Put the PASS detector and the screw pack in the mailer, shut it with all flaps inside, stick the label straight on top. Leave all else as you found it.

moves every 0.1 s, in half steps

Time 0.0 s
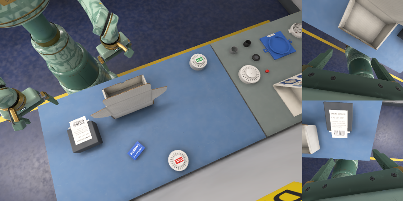C573 R398655290501600500422501437110e326586298 L467658347500600501422500437110e430603408

R500500500500500500490
R514500495496498499500 L512498514498504499500
R535500486490496497500 L531498535495510496500
R557502470481492496500 L550496560493518492500
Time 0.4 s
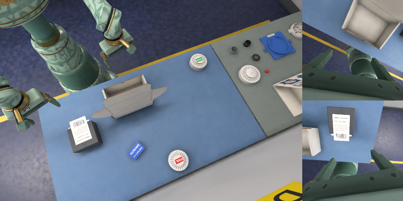C573 R402655288502600495424498435100e329587298 L471658352502600499419500441110e431603412

R571504455470488493500 L563494577491526488500
R575502443470482490500 L565488583491530488500
R572498434477476488500 L565484586493532490500
R569494431488474489500 L562480584499532494500
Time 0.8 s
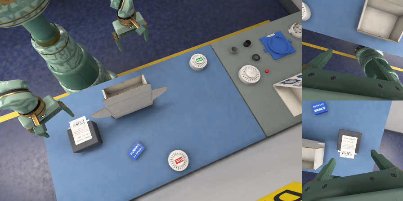C573 R418656276511597478433491426100e341586298 L485655370509599492408505460110e439603431

R567488430498472489500 L563476587506532502500
R563480435506476489500 L561472583510528507500
R557476440508480489500 L557470577513526510500
R544476451508488493500 L547472565511520508500
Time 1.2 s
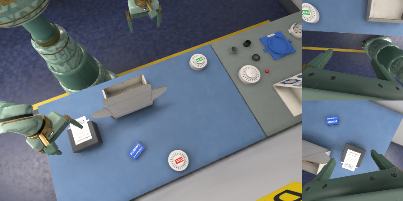C573 R431652263520597485446498416100e352580295 L498649386502600497402502480110e449598443

R532480464504494495500 L534478545508514506500
R520486480 L521486526505508504500
L508494509
R500498497500500500500
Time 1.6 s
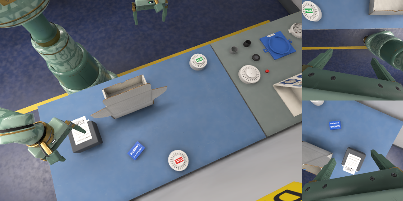C573 R434650259522597486447500415100e358576295 L501646391500600500401500485110e454596445

hold
hold
hold
B501502499
B505508497
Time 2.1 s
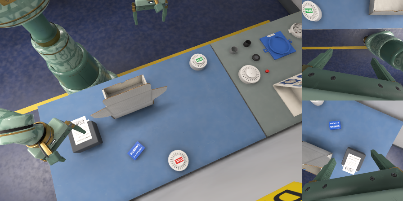C573 R434650259522597486447500415100e358576295 L501646391500600500401500485110e454596445

B510515495
B514523493
B519529490
B523535488
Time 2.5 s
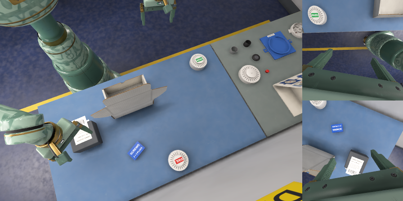C573 R442650259522597486445500416100e367576296 L512646389500600500401500487110e466596444

B526540486
B528544485
B529546484
B530547484
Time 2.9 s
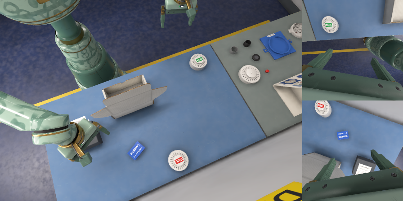C573 R458650258521597485442500419100e384576299 L533646385500600500400500492110e489596442

B530547484
B529544485
B527542485
B525538487
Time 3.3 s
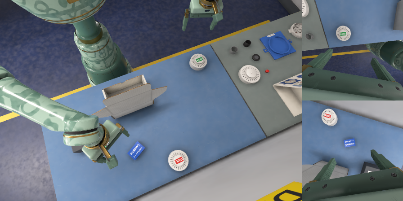C573 R474650257520597484438500422100e403576300 L556647380500600500400500496110e514596439

B521533489
B517526491
B512520493
B508512496
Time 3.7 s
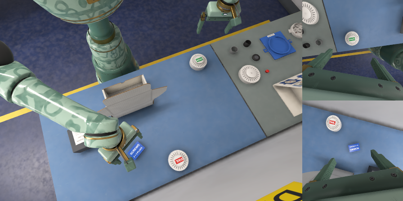C573 R485650255519597483436500423100e414576301 L569647377500600500400500499110e529596437

hold
hold
hold
hold
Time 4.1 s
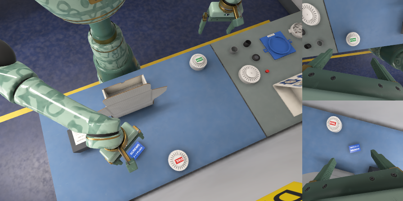C573 R485650255520597483436500423100e415576301 L570646376500600500400500499110e531596436

hold
L502500501
hold
hold
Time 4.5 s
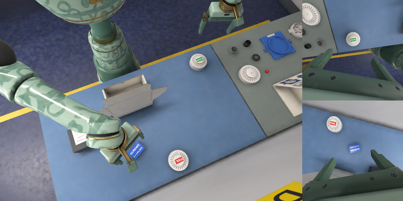C573 R485650255519597483436500423100e415576301 L570646376500600500400500499110e531596436

hold
R500506500e501512503 L500506500e511500508
R500518500e501526507 L500518500e524504515
R499532502e502542508 L499532502e529512518
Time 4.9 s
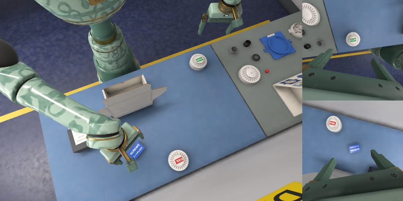C573 R485652255520597483436500423100e415579302 L570648376500600500400500499110e533596438

R501540503e502548508 L499542502e529518518
R502550501e507552508 L499550502e528522515
R500552500e507552508 L500552500e526524512
R499548502e502550505 L500546500e522526510
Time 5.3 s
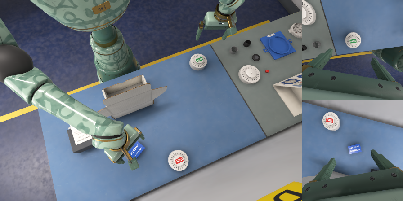C573 R485662255519597484436500423100e416589303 L570659376500600500400500499110e539601441

R500542500e501548503 L500542500e519528508
R500542500e501548503 L499540502e519528508
R500538500e499548502 L499538502e519526508
R499540502e499548502 L499540502e518526505
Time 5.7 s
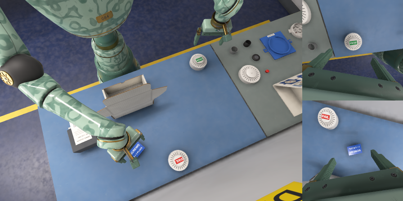C573 R485671255520597483436500424100e416600304 L570668376500600500400500499110e543606443

R499538502e499546502 L500538500e518526505
R500540500e500546500 L500538500e519526503
R500540500e500548500 L500540500e519526503
R500540500e499550502 L500540500e519526503
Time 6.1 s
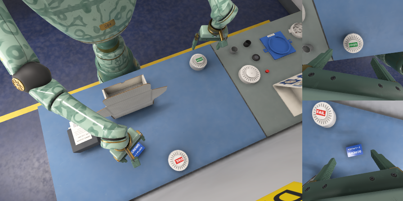C573 R485680255519597483436500424100e416610304 L570676376500600500400500499110e546612444

R500540500e499550502 L499540502e520524504
R500542500e501550503 L499540502e521522503
R499540502e501550503 L500540500e524520502
R500536500e499548502 L500538500e525516500
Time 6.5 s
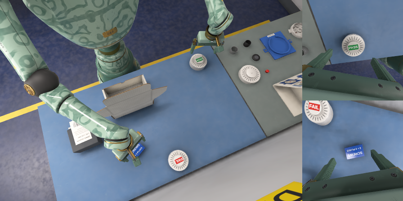C573 R485688255520597483436500424100e416620305 L570685376500600500400500499110e551617444

R500532500e497550501 L499532502e529512502
R500522500e496546503 L499522502e530504503
Re498528504 L500508500e527492501
Le514490499
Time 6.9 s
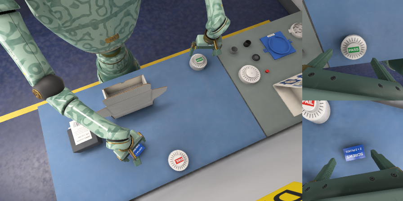C573 R485693255519597483435500424100e415629305 L570690376500600500400500499110e557617445

hold
hold
hold
R500524496 L497532496
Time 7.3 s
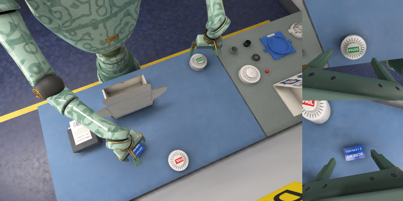C573 R485693255520597483435500424100e415629305 L570690376500600500400500499110e557617445

R500548491 L496562491
R500558491 L498574492
R501552494 L499566497500500500500
R498542499 L497552501
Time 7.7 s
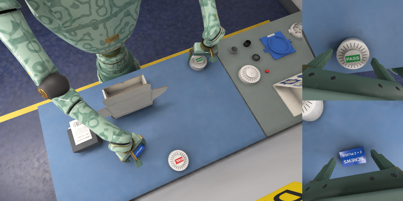C573 R485704253519597484436500424100e421627306 L570704375499600500400499499110e552624440

R499528502 L498538499
R499516502 L500520500
hold
hold
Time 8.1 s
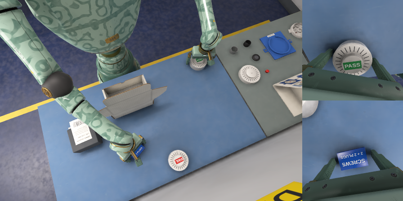C573 R486708254520597483436500423100e424626306 L570709375500600500400500499110e551627439

hold
R498500499500500500471 L500500500500500500460
L500500500500500500460
L500500500500500500460
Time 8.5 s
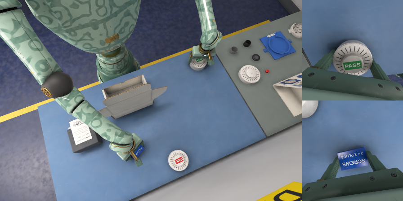C573 R485708253519597483436500424074e424626306 L570709375500600500400500499092e551627439

L499500502500500500490
R499496502500498500500 L497496501500500500490
R497480501500492500500 L490478497502502501490
R488460500500486500500 L479458489501504503500
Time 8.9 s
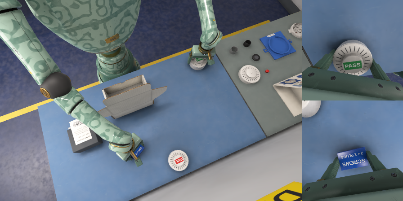C573 R485706253520597484439500421073e422627306 L569706375499600501400499500092e551626439

R461444501501470498500 L446452470502508505500
R429436505501454498500 L413452455504512509500
R406436513501448498500 L394454444505514512500
R395438521501448498500 L388456442505514512500e484530450
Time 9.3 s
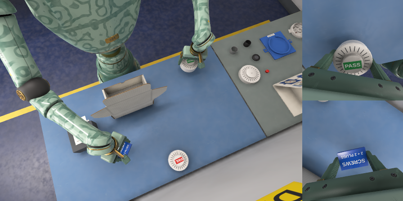C573 R470692255525596491466500406073e402631304 L550696365493600503401493509092e551627435

R390446531501450498500 L388458442503514511500e479532443
R388454544501452498500 L388460442501514510500e477530437
R392466557501454498500 L390462442502514508500e477528433
R395474571502454501500 L387464443501516507500e472526426
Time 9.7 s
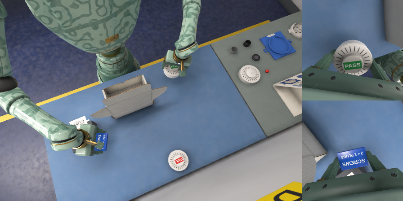C573 R446683265528596499500499400073e375628306 L527688352487599506403486519092e547634422

R407484584502460501500 L389466444498516504500e467524423
R418494596502466501500 L392468443497516501500e459522421
R431498610502470501500 L391472441495516497500
R446500616502476501500 L391478441493516492500
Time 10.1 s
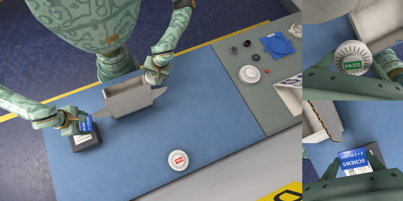C573 R430682285526596505524499403073e353620314 L504682340489599505405488530092e538638405

R462496620502480501500 L395488438492516486500
R473490620501482503500 L399494438491514484500e422510421
R483486598501484503500 L419500449492508489500e430506441
R490486569502488501500 L443504462494504494500
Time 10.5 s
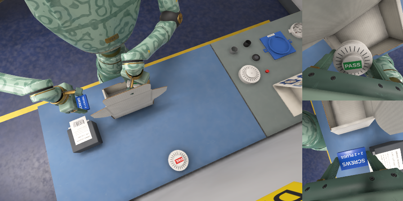C573 R425680307524597508536499407073e343614320 L484682328499600501408499539092e524640388

R496492537503492499500 L472504480496502498500
hold
R500500500502500501500 L500500500
hold
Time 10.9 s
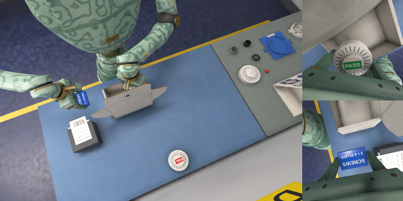C573 R424679310524597509537500407073e341613320 L482682326500600500408500539092e521640386

hold
L504526489
L505554478
L505574482
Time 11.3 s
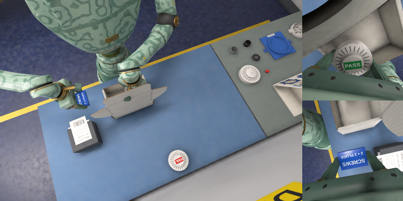C573 R424679310524597510537500407073e341613320 L483690323500600501408499539092e520640385

L504580493
R501498503 L503578499
L500566500
L500550500
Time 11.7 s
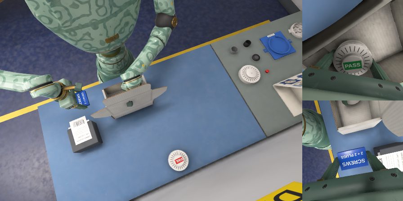C573 R425679310524597510537500407073e341613320 L483705323500600500408500539092e518640385

L500534500
L502518501
hold
hold
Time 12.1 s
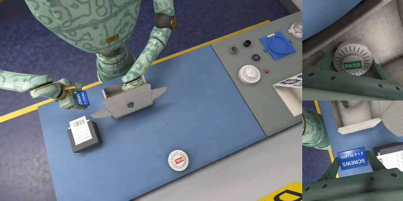C573 R425679310524597510537500407073e341613320 L483708323499600500408499539092e518640385

R500500500
L500500500501500498510
L500500500501500498509
L499494502
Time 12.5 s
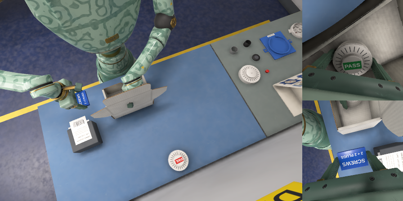C573 R425679310524597510537500407073e341613320 L483708323500600501408500539101e517640385

L499468502
R505500503 L500438500
R535502510499500497500 L500418500
R568506517497500496500 L501412503500500500500
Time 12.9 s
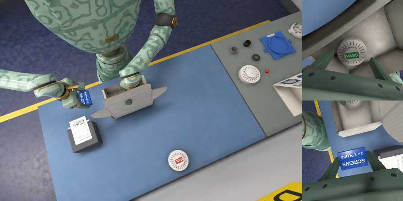C573 R429680312525596509537499407073e343616320 L483695323500600500408500539101e519640385

R593510517 L508420514499502502500
R606512514498502499500 L519430528495506504500e534498521
R614512512500500500500 L539434546493514508500e558498543
R613514514501500503500 L560432558492520511500
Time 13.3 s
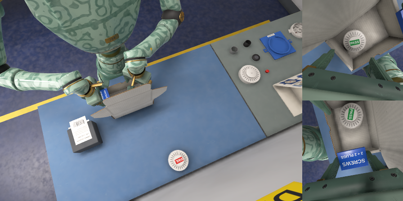C573 R452682314525596509537499407073e363632321 L488680330496600496411498545101e526640391

R589520512501500503500 L576434553488524514500
R563530509 L588434539485528515500
R529554505500500500500 L595442518486528513500e579466556
R509576500 L600446495486530513500e566464543
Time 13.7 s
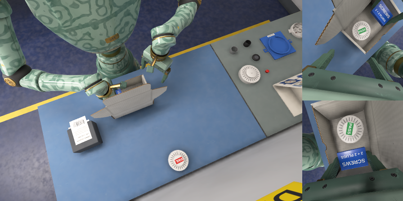C573 R464692316524597510537500407073e378639322 L507667336484598487422496562101e543635404

R497584501 L602452471486530513500e552466522
R496574500 L599456452486528513500e539470496
R496556500 L592460436485524510500e527474471
R496536500 L582462424486522508500e517476452
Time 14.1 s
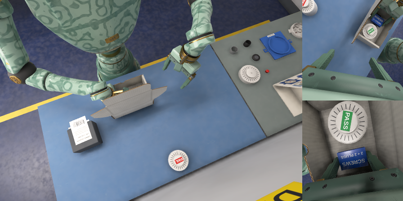C573 R464706316524597510537500407073e380641326 L528658325472594481436496577101e552629404

R497518501 L572462418487522507500e508474436
R498506499500500500500 L563464418490520506500e503472428
L546470432491516504500
L530480453494512503500
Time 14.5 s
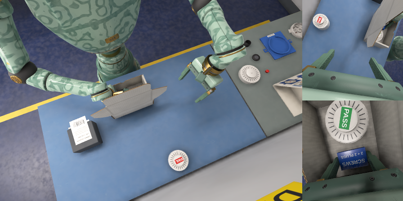C573 R463707316524597510537500407073e380641326 L540651310464591479448499585101e554623391

L514488474
hold
L500500500498500499500
hold
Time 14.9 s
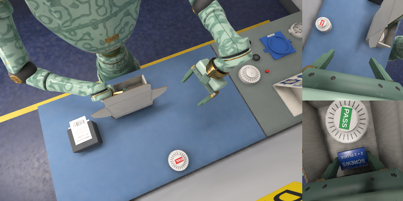C573 R463707316524597510537500407073e380641326 L541650307463591479450500586101e554621387

hold
R499500502500500500509
hold
hold
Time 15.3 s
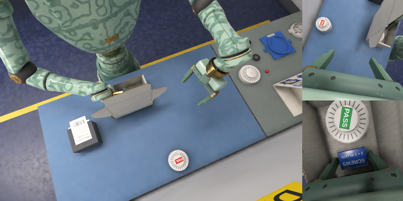C573 R463707316524597510537500407082e380641326 L541650307464591479449500586101e553622388

hold
R500494500
R500466500
R500434500
R500414500
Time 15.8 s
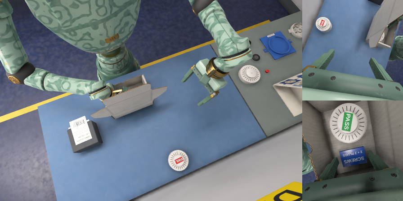C573 R463700316524597510537500407082e379640325 L541650307464591479449500586101e553622388

R497406501e494492481
R482410504501498503500e486488479
R462418507502496505500e474478472
R439416503503496511500e463464459
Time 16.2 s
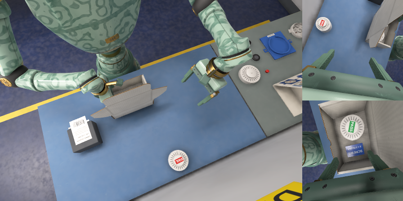C573 R459682317523597510538500408082e375637320 L541650307464591479449500586101e554622388

R424408493503498515500
R428404474502498517500
R443402455502498517500
R469408431505498512500
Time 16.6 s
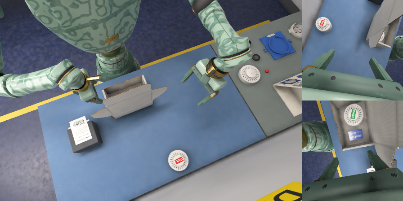C573 R445662312512599511540505408082e368624306 L541650308464591479449500586101e553622388

R496418411504496505500e512438432
R525436400504496497500e531462451
R548454399504496489500e546484466
R568470400504494480500e558506481
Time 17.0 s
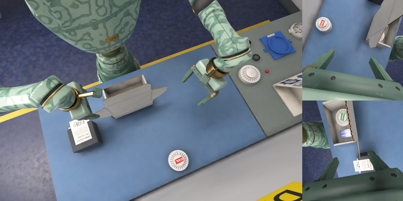C573 R449648292513598514542507410082e373615295 L541650307464591479449500586101e554622388

R579486404504492475500e570522493
R589502412505492471500e581532506
R589514423503492470500e586536513
R575520443502494476500
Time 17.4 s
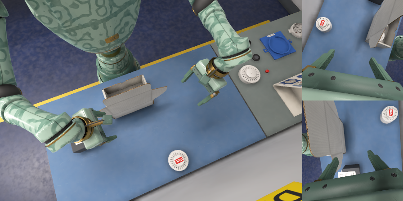C573 R467647273531593520549503413082e390620294 L541650307464591479449500586101e553621388

R554522463500496487500
R527514483498498495500
R510506494
hold
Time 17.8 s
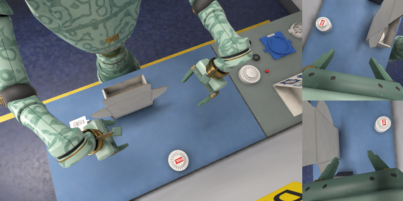C573 R474650268536591522551501414082e397622295 L541650307464591479449500586101e554622388

hold
hold
B499500499
B490501493
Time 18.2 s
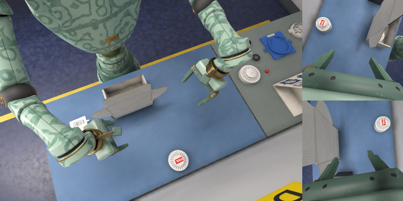C573 R474650268536591521551500414082e397622296 L541650307464591479449500586101e553622388

B475502481
B460503469
B452504461
L495494506 B452504462
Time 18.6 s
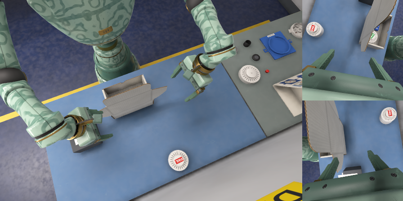C573 R457650280538591518544500410082e383622313 L527650313462591482457500590101e546622392

B459503468
B472502478
hold
hold
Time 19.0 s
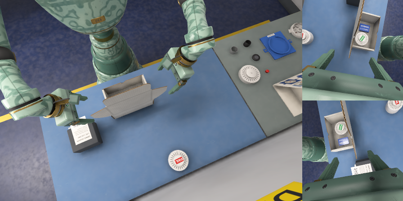C573 R444650291539591515538499407082e372622329 L516649320461591484463500593101e541622396

hold
hold
R498496506
hold
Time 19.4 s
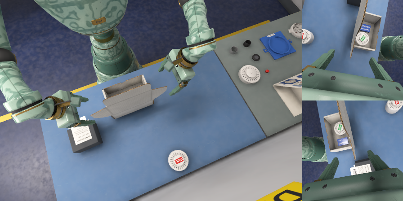C573 R445650290539591516538500407082e373622328 L517650319461591484463500593101e541622396

hold
R513520500500500500475 L490522492500500500460
R524538505 L479542488500500500460
R527546508 L474552488500500500478
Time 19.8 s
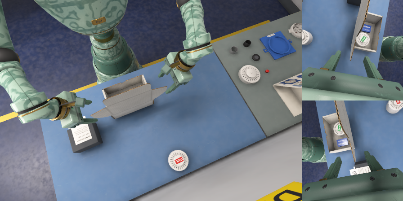C573 R447654290539591516538500408057e375624329 L515654317461591484463500593060e538623395

R523546506 L476552489
R517542506 L480548491
R514532507 L483536494
R507516505 L490520498
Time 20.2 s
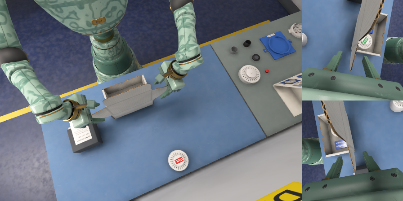C573 R451663291539591516538500407057e379627332 L510664315461591485463500593059e533627395

hold
R500500500
L500498500
R500498500501500498460 L500498500500500500460
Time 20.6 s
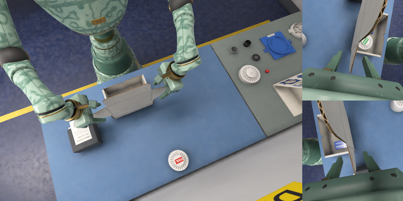C573 R452664291539591516538500407057e379628332 L510665315461591484463500593059e532628395

R499498502501500498460 L500498500500500500460
R499500502500500500460 L500498500500500500460
R499500502500500500482 L499500502500500500477
L499500502
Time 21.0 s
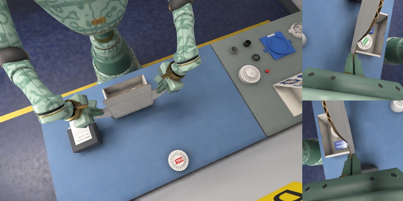C573 R452664291539591516538500407002e379628333 L510665315461591485463500593003e532627395

R500498500
R500498500500502500500 L500500500498498499500
R499498504500510500500 L499500504498488499500
R497498508500522500500 L497498508500478500500
R496498511500536500500e485520524 L494498511499466502500e493522530
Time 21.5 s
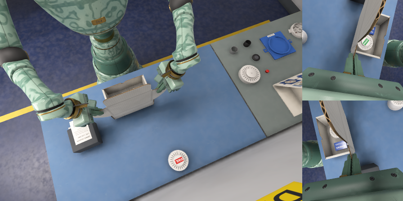C573 R452664292540591513531500405002e377629334 L510665316462591481455500589003e532629397

R497498514500546500500e485524531 L491498512499456502500
R498500516502550501500e484524532 L490500511499448502500
R500500517502552501500e486522531 L490500511500446500500
R503500516502554501500e493520531 L488498510500446500500
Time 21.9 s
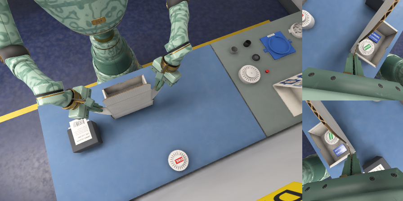C573 R451663295543590498496500400002e374634341 L508665318471591469427500568003e530634404

R505500517502554501500e499520532 L486498510500446500500
R505500517502554501500e508520531 L485500507500448500500
R506500517502554501500e516520531 L483500506499448502500
R510500514500552500500 L483500505499448502500
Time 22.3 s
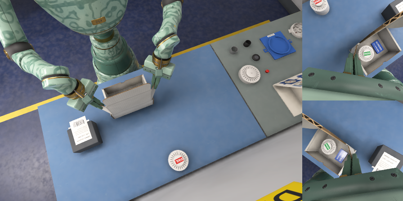C573 R451663298538590481456500410002e375638348 L505665320486591460406500534003e525638409

R512500515500552500500 L482498502500448500500
R513502516500552500500 L480500503498448499500
R513502517498550499500 L480500503496448500500
R512502519495550496500 L477502504492448499500
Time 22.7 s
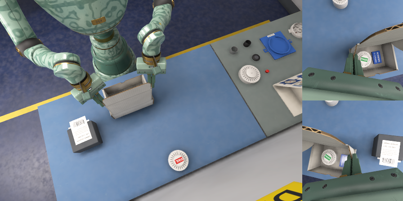C573 R453664300528590467425499434002e381642355 L503665321503590457400501495002e515642410

R513502522493548495500 L477502504488452498500
R511504523488542491500 L478504509484458498500
R510508525484534490500 L478506513480466497500
R505512527479526488500 L477510517474474495500
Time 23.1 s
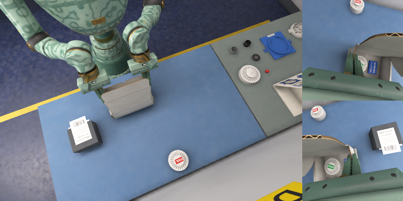C573 R454664304520585451407500463002e385645365 L499666323520585451408500462002e505646414

R502514530475518487500 L478514520470482493500
R497518531471508485500 L479518522467492490500
R495522532468502484500 L480520525466498488500
R495524530467496486500e430496511 L482524525464502487500
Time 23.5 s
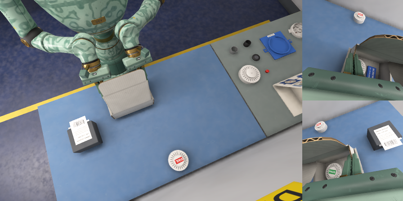C573 R453668309522569432404504472002e374647371 L496669327532569436412497453003e508647427

R495526530466494488500e438492507 L484526526465506485500
R494530528466494489500e450492507 L485530524468508484500
R495532526464494489500 L485532522468506484500e524492532
R495532524466492489500 L487532519468506484500
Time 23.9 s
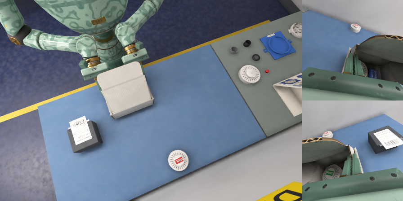C573 R451673314529546416405505470002e363645373 L495675332537546419411495456003e514646436

R496532522465494491500 L487534517468506484500
R498534518467494492500 L488534515470506483500
R500532517470494493500 L489532513474506484500
R501526513475494493500 L490528509479504488500
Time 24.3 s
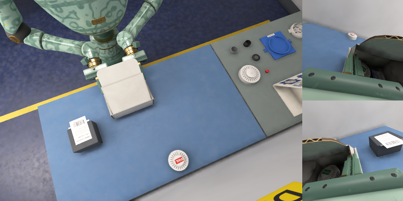C573 R449679317534522409406504466002e362645376 L494681335539521411409496459003e513646439

R503522510481496495500 L492524505483504489500
R504514506490496498500 L492514504492504493500
hold
L494504500
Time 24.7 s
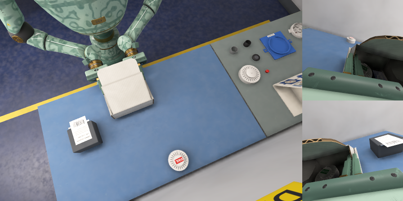C573 R449682318535512407406504465002e363646377 L493683336540511409409496460003e511646438

hold
R505502504501498503540
R505502504501498503540
R504502501500498504540
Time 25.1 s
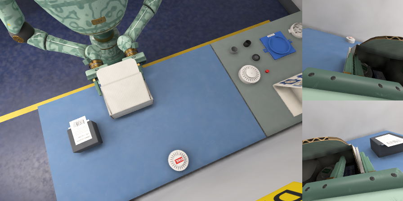C573 R450682319536512407407504464042e364646377 L492683336539511409408497461002e511646438

R500502500499498502540
R500500500500498500540
R500500500500500500536
hold
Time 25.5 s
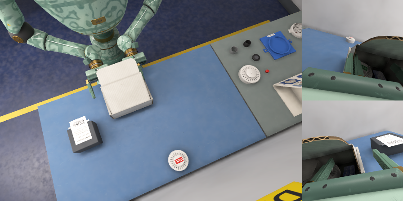C573 R450682319536512408407504464110e363646376 L492683336539511409408497461002e511646438

hold
R497500503501498503500
R489498517507494505500
R479496533517490506500e452486497
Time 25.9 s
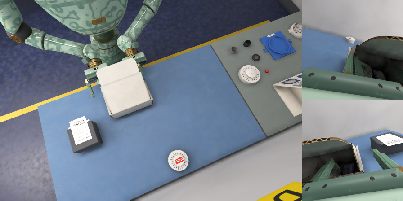C573 R448682321538516409408503461110e361645377 L492683336539511408408497461002e511646438

R461488530527480514500
R445480512535470521500
R435470487539466527500
R435462461538466531500e402408400
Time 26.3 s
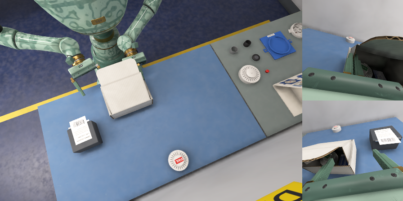C573 R436677322551545426418501443110e341635368 L492683336539511408408497461002e511646438

R452458440534470529500e434402384
R474460425532474529500
R516468423534478523500
R553476430535482519500
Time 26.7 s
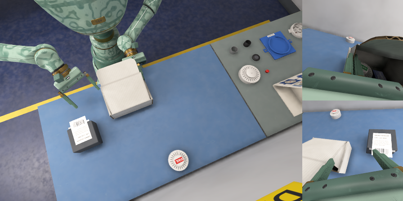C573 R435670307552570450430502429110e334618345 L492683336539511408408497461002e511646438

R588486445538486514500
R609498465539488510500
R621506485540488506500
R622510498541488504500
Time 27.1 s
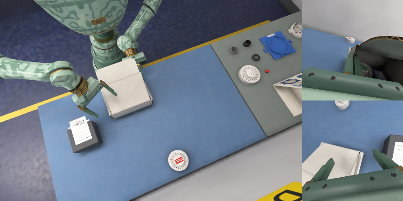C573 R458670301550583477436517425110e356617329 L492683336539511408408497461002e511646438

R625516508545486504500
R622520517549484505500
R604522523549482507500
R580522527546482508500
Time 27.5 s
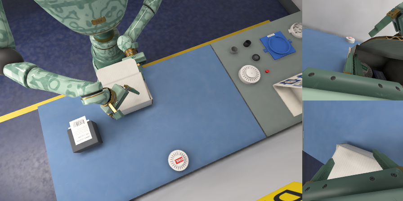C573 R482675304546588513445540427110e386616322 L492683336539511408408497461002e511646438

R543526527534486506500
R513532522520492503500
R495542519
R493542514
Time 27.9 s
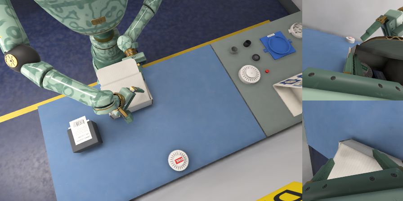C573 R485682309543586527448548430110e398617325 L492683336539511408408497461002e511646438

R495528509
hold
R498500499500500500500
hold
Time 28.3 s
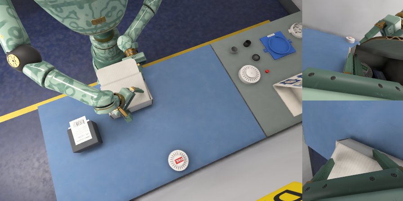C573 R485684310543586527448548430110e398619326 L492683336539511408408497461002e511646438

hold
L500502500502500501540
L500502500502500501540
L501502498502500501534
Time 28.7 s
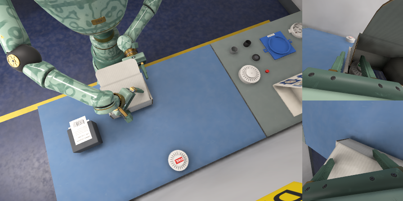C573 R485684310543586527448548430110e398618326 L492684336538512408408497461050e511646438

hold
L499500502501500503500
L494498515503504510500
L488500526508508520500
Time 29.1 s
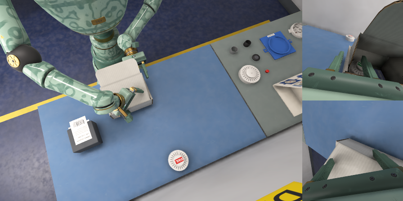C573 R485684310543586527448548430110e398618326 L492684338536516408408493463050e512646439

L488502527512512536500
L491502524516516549500e558478528
L497500520519520552500
L499500521519522554500
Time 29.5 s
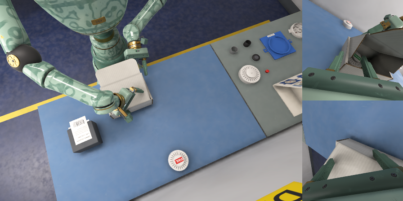C573 R485684310543586527448548430110e398619326 L490684343516536408411465471050e523641445

L501496522517522553500
L505492521517522553500
L508490520519524554500
L510488519519524552500e583438488
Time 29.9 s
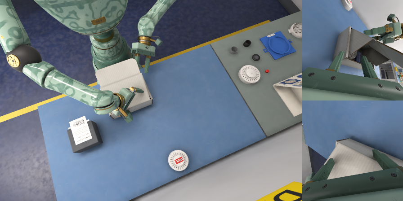C573 R485684310543586527448548430110e398619326 L491683347484548414427436478050e539631447

L511486517520522550500e577436481
L510482514521522553500
L509478512521522553500
L510476508524522551500
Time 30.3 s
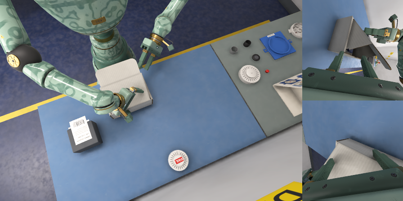C573 R485684310543586527448548430110e398619326 L492678350452547426452415476050e554619443

L508472503524520549500
L506468500524520549500
L503466497526520552500
L502466494526518552500e513480454
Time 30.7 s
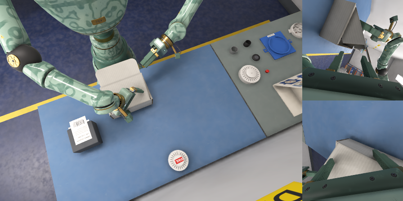C573 R485684310543586527448548430110e398619326 L493671350427536442483408465050e562608432

L497464490526518552500
L491464488526518552500
L490464488524518551500
L485468488524516549500
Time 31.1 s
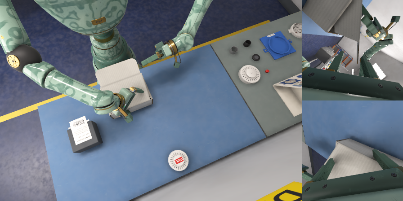C573 R485684310543586527448548430110e398619326 L492664347411514457512415449050e561608423

L479476488519512541500
L473484488514510533500
L462492486506506517500
L457496484502502505500
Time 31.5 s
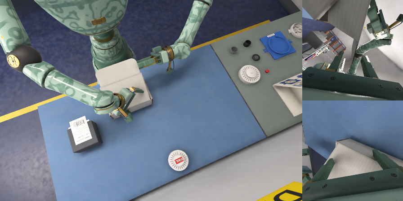C573 R485684310543586527448548430110e398619326 L485661344407500463524423440050e557613415

L467498490
hold
hold
hold
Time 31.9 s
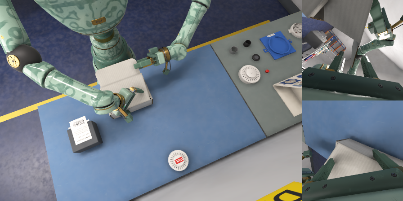C573 R485684310543586527448548430110e398619326 L483661343407500463524424440050e556614414

hold
L500500500500500500460
L500500500500500500460
L500498500500500500460
L499498502498500499488
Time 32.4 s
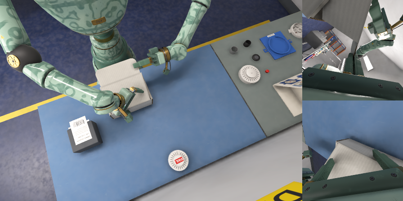C573 R485684310543586527448548430110e398619326 L483661343407500463524424440003e556614414

L499500502
L499504504489500496500
L498508506477500492500
L495512509464500487500
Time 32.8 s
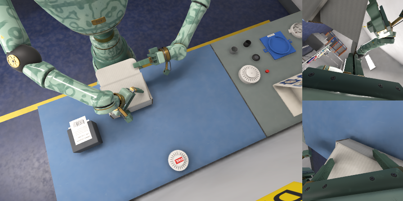C573 R485684310543586527448548430110e398619326 L482662344407500463522418447002e555615415

L495516509458500482500
L495518507450500480500
L498520506448500479500
L498520506446500480500
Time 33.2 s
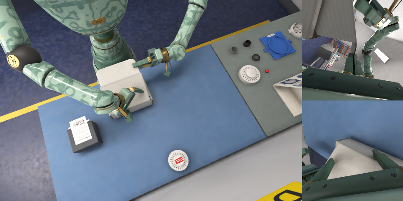C573 R485684310543586527448548430110e398619326 L482666345407500463509403478003e553619416

L499520502446500480500
L500520500446498478500
L499522497446498478500
L500520494446498480500
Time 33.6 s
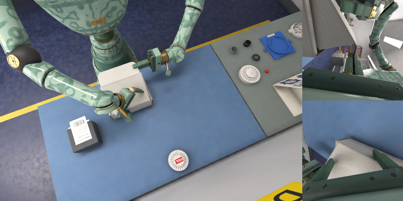C573 R485684309543586527448548430110e398619326 L482670346407500463494402516003e550623417

L503520492446498480500
L503520491446498480500
L504518489448498479500
L503516486450498480500
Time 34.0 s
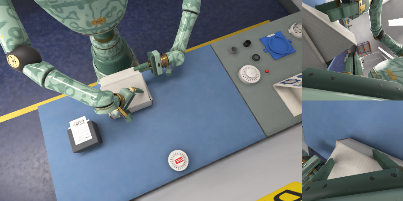C573 R485685309543586527448548430110e398619326 L482674344407500464480417553003e546626416

L503514486453498483500
L502512488461498486500
L503508491468498488500
L503504492479498492500
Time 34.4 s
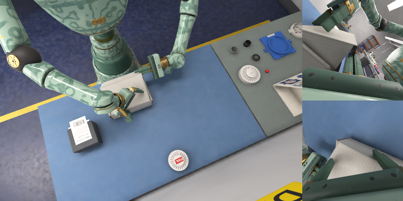C573 R485684309543586527448548429110e398619326 L483677342407500464471439574002e543629415

hold
L497496501511498506500
L495492507529498513500
L496486511544498518500
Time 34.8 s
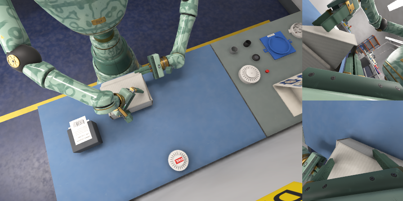C573 R485684309543586527448548430110e398619326 L483677342407500464472434570002e543628415

L495482513554498522500
L496478511558500523500
L496480511556500523500
L497480509550500520500
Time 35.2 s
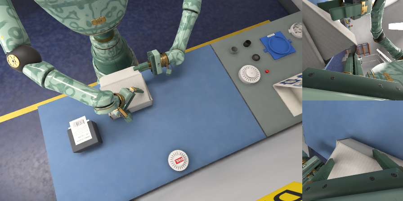C573 R485684310543586527448548430110e398619326 L482673344407500463485409538002e547625417

L498484506541500517500
L499490504522500510500
L499496502
hold
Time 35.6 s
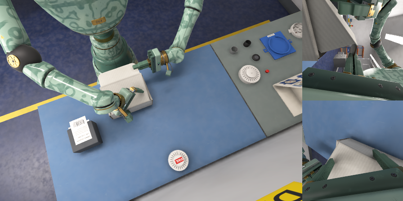C573 R485684310543586527448548430110e398619326 L482671345407500463493402520002e549623418

L499498502500500500500
hold
hold
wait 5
L499498502500500500512
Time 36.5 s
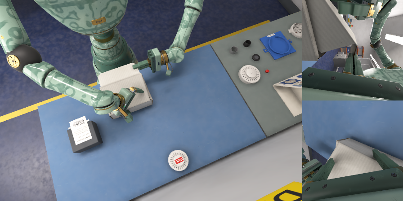C573 R485684310543586527448548430110e398619326 L482671345407500463492402519004e549623418

hold
hold
hold
L511500506
L533498514501498498500
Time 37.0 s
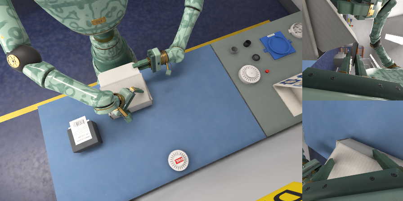C573 R485684310543586527448548430110e398619326 L482670346407500463493402519015e550623418

L541482517505490493500
L527456514511480487500
L492444504515472476500
L448452490516466468500
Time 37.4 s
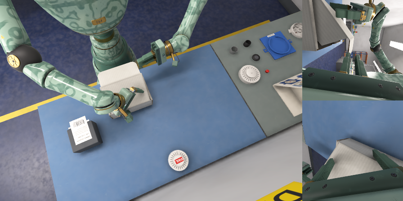C573 R485684310543586527448548430110e398619326 L487663348413512452480403510014e558614428

L417468478515464465500
L401484472512468468500
L410498473508472471500
L430508481506476472500
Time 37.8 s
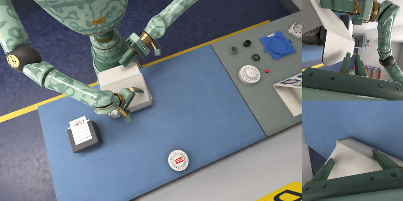C573 R485684310543586527448548430110e398619326 L468659343432535436458409494014e557615422

L459518491505484481500
L481530499502494490500
L495540502
L498542499
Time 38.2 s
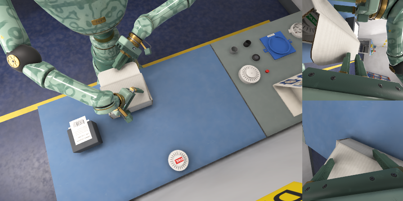C573 R485684310543586527448548430110e398619326 L463665342440543432451414489014e552620419

L498542495
L500540487
L504538482
L510534474
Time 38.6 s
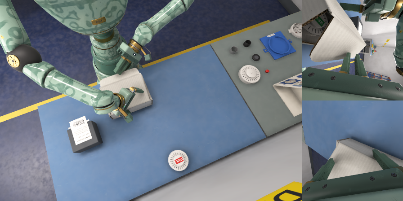C573 R485684310543586527448548430110e398619326 L463674340440542432451414489014e548625419

L514526469
L516520468
L514514473501498498500
hold
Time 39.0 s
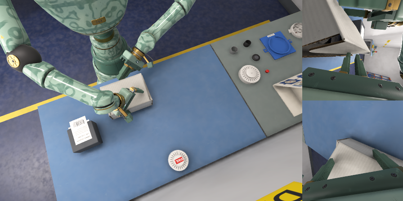C573 R485684309543586527448548430110e398619326 L465678334440543432451414489014e547626416

hold
hold
R501504503500502500500 L502506501
R501510503 L501510503500500500500
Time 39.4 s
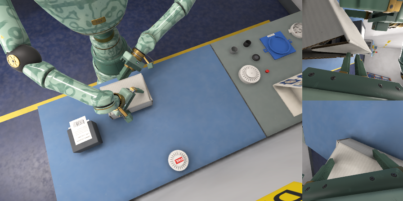C573 R485685309543586526447548430110e398619326 L466679334440543432451414489014e546626416

R499516502502502501500 L500516506
R499520502 L497518508
R499520502 L497514509
R497520503 L495508513
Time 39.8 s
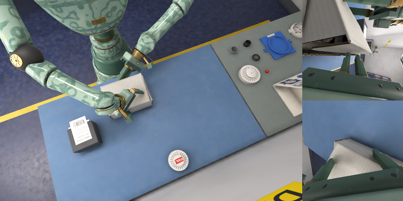C573 R485687309544586527447549430110e399620327 L465682336440543432451414489015e545628418

R497524503 L488498532
R497528503 L480492548503498499500e505500527
R499524504 L483486534517492500500e518480485
R497522501 L494484504532486499500e525462439
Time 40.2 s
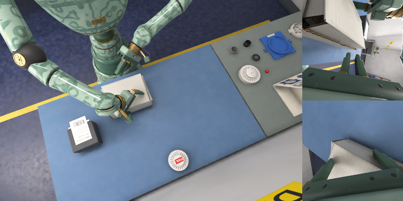C573 R485691310544586527447549430110e401620329 L462680342443548433451415480014e546627420

R497524501 L504490484548482498500
R498522499 L506494479555480497500
R498516499 L507496475557478495500
R498514499 L507498470557478495500
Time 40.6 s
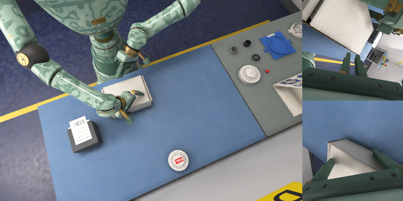C573 R485693310544586527447549431110e403621330 L463679338454572449456431443014e549617402

R498512499 L508504467557476495500
R497512501 L509508465555478497500
L507508469546482498500e472452426
L506510477533486497500e475464446
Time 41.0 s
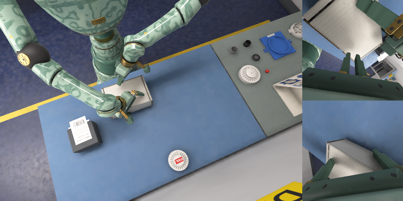C573 R485694310544586527447549431110e403621330 L465681330461588471465457417014e544607384

L503522486520492499500
L501536496
L499536502
L499528502
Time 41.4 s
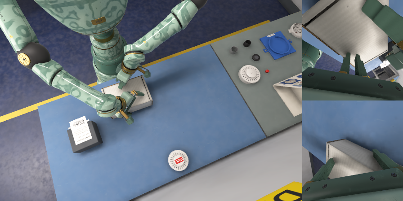C573 R485695310544586527447549431110e403621330 L465687329462589476467462414014e540607381

L500520500
L500516500
hold
hold
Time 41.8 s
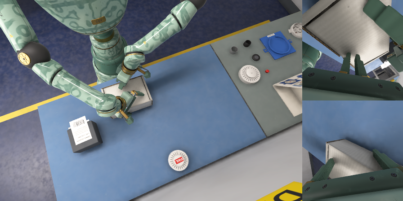C573 R485695310544586527447549431110e403621330 L465688329462589475467462414014e539608381

R502476494
R505450487497500501500
R502444482490498503500
R495458479481492506500 L500512500
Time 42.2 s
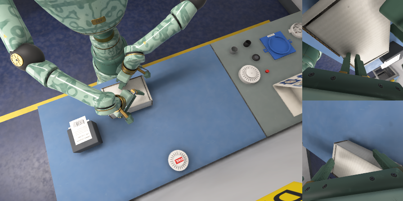C573 R485686307542588523447545428110e400619327 L465688329462589475467462414014e539608381

R483476466468486507500e475476474 L502502501
R468484448454482509500e467476473 L505488498
R451488435449482511500 L513476494
R439484435446484512500 L520468492500502500500
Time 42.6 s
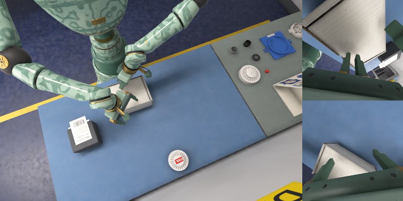C573 R477683296534594497455514412110e393615322 L467685329462589476467462414014e541606381

R427480443446484512500 L524470492
R418478455446482512500 L530474488500502500500
R410476473448480515500 L535480487
R407476492447480517500 L535484485
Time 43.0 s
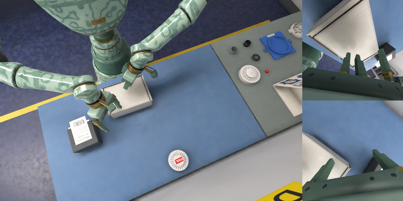C573 R460678287528589465468474409110e377612320 L474680326462589476465462414014e545602382

R405480508449478517500 L537488486
R403486520451476518500 L537490486
R402496528451476518500 L538494484
R403506533451476518500 L538496484500502500500
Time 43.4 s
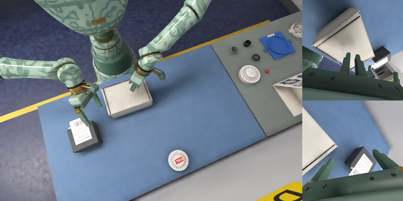C573 R439675292527574438488439422110e357612324 L482678323462589476465462414014e548599383

R402516534451474518500 L540496485
R405524533453474519500e428498540 L539496487
R409530528453474517500e442498536 L535498485
R416532525457476514500 L533498486
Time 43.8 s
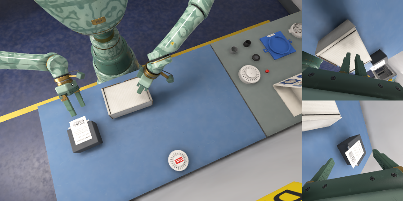C573 R419680298532553421510416447110e342612333 L490678319461589477465462414014e550598385

R434526518466482511500 L525498490
R455518511476488508500 L519500494
R478510507486494503500 L512500496
hold
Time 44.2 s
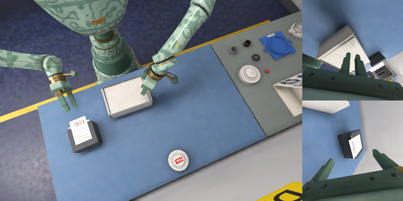C573 R412684300536542417516409461110e337613337 L493678318461589477465462414014e551598386

hold
hold
R508506479500498500460
R515514459500498500460
R520518450500498500460
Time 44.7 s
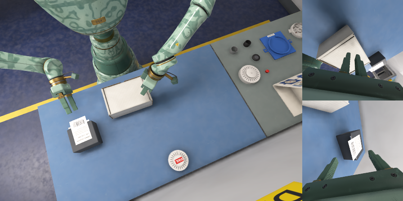C573 R413685296537542417517409461072e339614336 L493678318461589476465462414014e551598385

R518516456500500500472
R515512465e525502484
R512506473
R507504486
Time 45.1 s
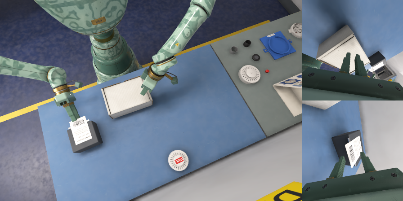C573 R417688288537542417517409461044e344614333 L493678318461589476465462414014e550597385

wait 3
R500498500
hold
hold
R500498500
hold
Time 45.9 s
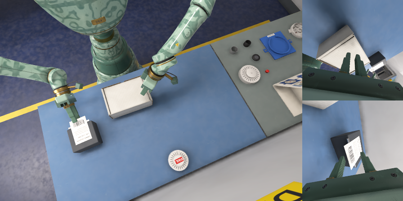C573 R417688287537542417517409461044e344614333 L493678318461589477465462414014e550597385

hold
hold
R499498502500500500460
R499498502500500500460
R500500500500500500460
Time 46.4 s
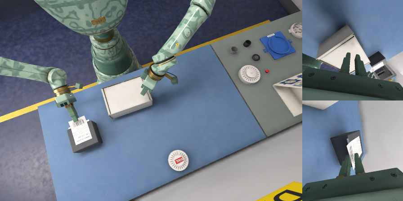C573 R417688287537542417517409461001e344614333 L493678318461589477465462414014e551597385

R500500500500500500488
hold
hold
R495504509
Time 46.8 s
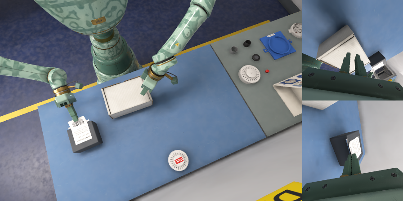C573 R417687287537541417516409462000e344614333 L493678318461589476465462414014e550597385

R490504522
R484502537503498503500
R478500547
R480492544
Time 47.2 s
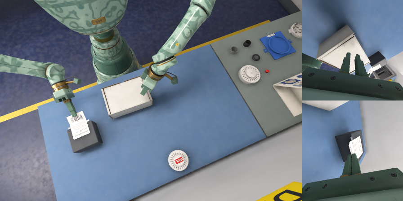C573 R414687294537542417518409461000e341614335 L493678318461589476465462414014e550597385

R483476541 L500500500
R485466541
R485462541500502500500
R506458543e488494504
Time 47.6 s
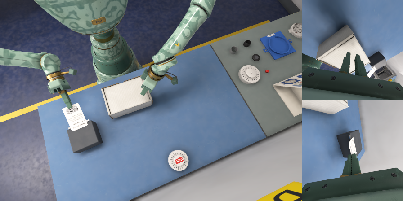C573 R411680302536543417517410461000e335612338 L493678318461589476465462414014e551597385

R545456540499502497500e516514497
R581458536499504497500e542538496
R603462538499504497500e565556498
R607468539499504497500e578564503
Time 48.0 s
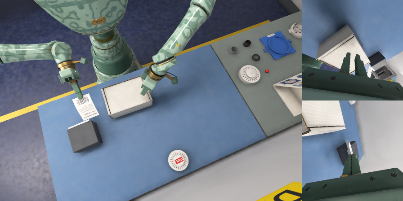C573 R428672311535542416515409461000e343618338 L493678318461589477465462414014e551598385

R610472538e588564509
R612478537498502499500e597562514
R617486536498502499500e607560522
R613494539500504500500e610554530
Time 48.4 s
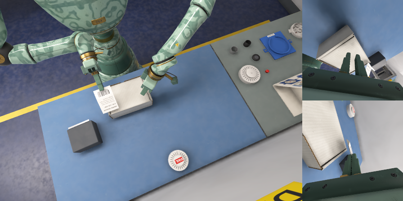C573 R452668318533541415514409461000e363632341 L493678318461589477465462414014e551598385

R608500542501504503500e611544534
R594502541e598532536
R573500533501502503500e576518530
R544498520
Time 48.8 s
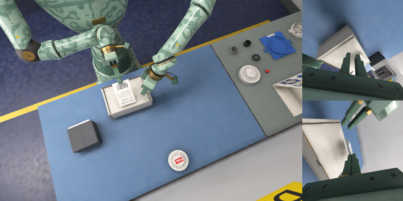C573 R470668326530542415514409460000e384639348 L493678318461589476465462414014e551597385

R518498509
R503500503
hold
hold
hold
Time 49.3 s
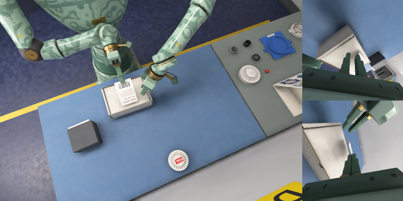C573 R471668327530543415515410460000e386639349 L493678318461589477465462414014e550597385

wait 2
R500502500
hold
R499500502
hold
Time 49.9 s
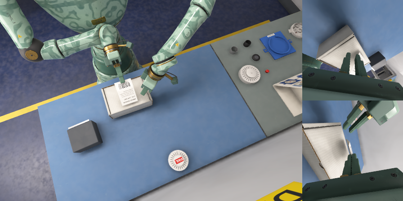C573 R471668327531543415515410460000e386639349 L493678318461589477465462414014e550597385

R498502499 L496500499
R499518497 L477500492
R498534499 L456502482e474502471
R498540506 L443504475e464504463
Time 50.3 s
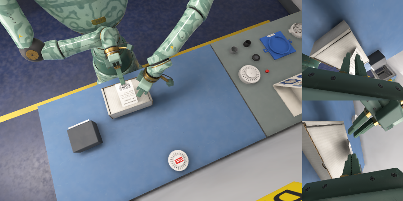C573 R471673326530543415515410460000e386639349 L487678316461589477465462414014e548598382

R497536509 L441508474498500499500e460508464
R494534515 L442514477
R494532515 L446518478
R493532514 L458526482
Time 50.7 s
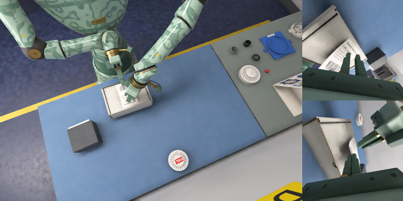C573 R470681329530542415515409460000e387641352 L475682310461589476465462415014e538601375

R494530511 L473532488
R497518508 L487532495
L496524499
R501500503 L500514500
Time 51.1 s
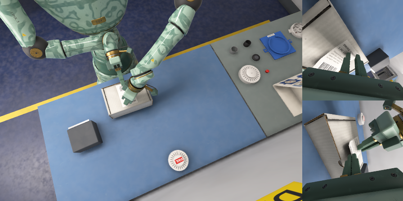C573 R470684330530542415515409460000e387641353 L473687309461589476465462415014e533605374

hold
hold
hold
R499498502500500500514
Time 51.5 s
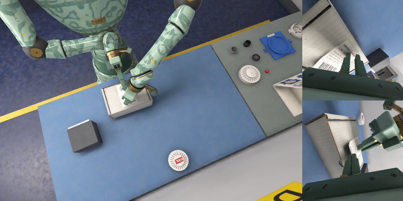C573 R470684330530542415514409460002e387641353 L473687309461589476465462415014e533605374

hold
hold
R501500498
R499498502
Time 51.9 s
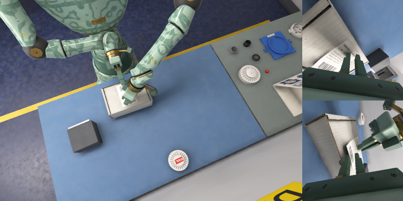C573 R470684331530542415515409460014e387641353 L473687309461589476465462415014e533605374

R497496508
R494496517
R490496526
R481494529e484504509 L499502502
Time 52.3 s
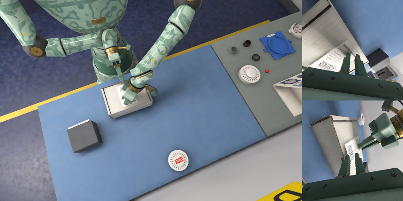C573 R468683335530542415514409460014e386642356 L473687309461589476465462415014e533605374

R467492520 L499492504
R449488505 L494488517
R427484490 L487490540
R412478474 L485500548
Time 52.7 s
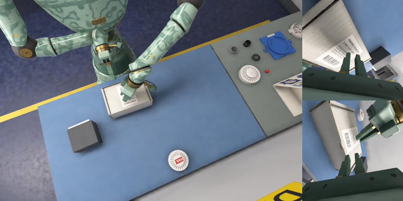C573 R455680335530543415515410460014e376642355 L471685315462589476465462415014e535604375

R405476463e410466461 L488514534
R413478459 L494518517
R425482460 L498512506
R448488472
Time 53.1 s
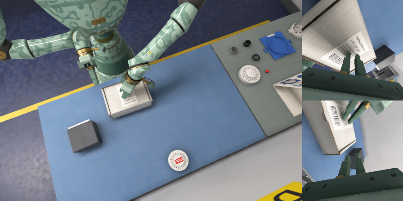C573 R438676327531543415515409460014e358634347 L470687317462589475465461415013e537605376

R477494487
L498502506
L497494509
L492490523
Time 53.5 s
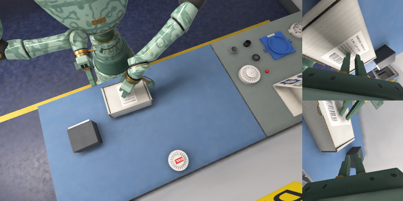C573 R437676326531542415514409460014e355633346 L470687319462589476465462415014e537605376

L485490541e516494508
L485500546e513500511
L489514534
L493518519
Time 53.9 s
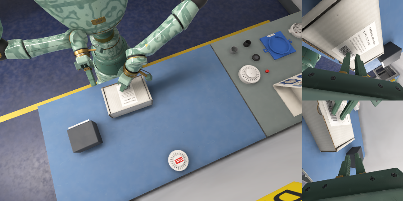C573 R437676326530542415514409460014e355633347 L467688326462589475465461415014e539605379

hold
L496508505
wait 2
R483498494500500500540 L505480508502500501540
R466496488500500500540 L519452513502500501540
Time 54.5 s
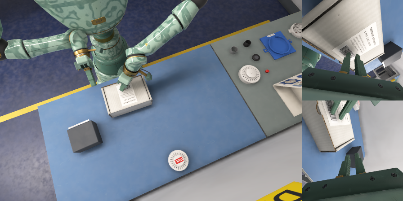C573 R436676326530542415515409460021e354632346 L467686327462589476465462415022e540605379

R456492482500500500540e461468484 L545436517500500500540
R451490478500500500518e458462480 L569440525500500500518
R452488474 L587452530
R461486477 L588466532
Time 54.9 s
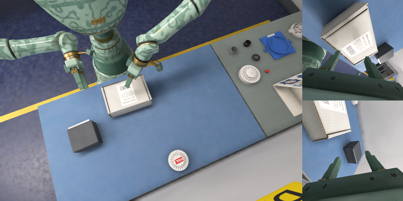C573 R426674321531542415515409460070e346625343 L480674332462589475465461415070e553596387

R470488483 L573478527
R480490486 L554488520
R488494491 L528496510
hold
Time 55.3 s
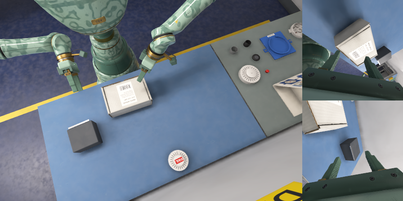C573 R421672318530542415515409460070e341621342 L492671336462589476465461415070e560592396

hold
hold
hold
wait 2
L503500499
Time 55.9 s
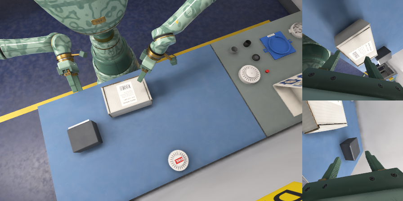C573 R421672318530542415515409460070e341621342 L492671336462589476465462415070e560591396

hold
L500500500
hold
hold
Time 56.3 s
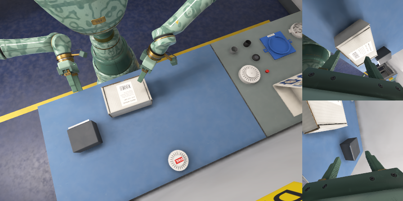C573 R421672318530542415515409460070e341621342 L493671336462589476465462415070e560592396

hold
hold
hold
hold
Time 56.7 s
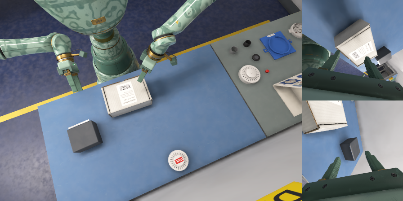C573 R421672318530542415515409460070e341621342 L492671336462589476465462415070e560592396

done
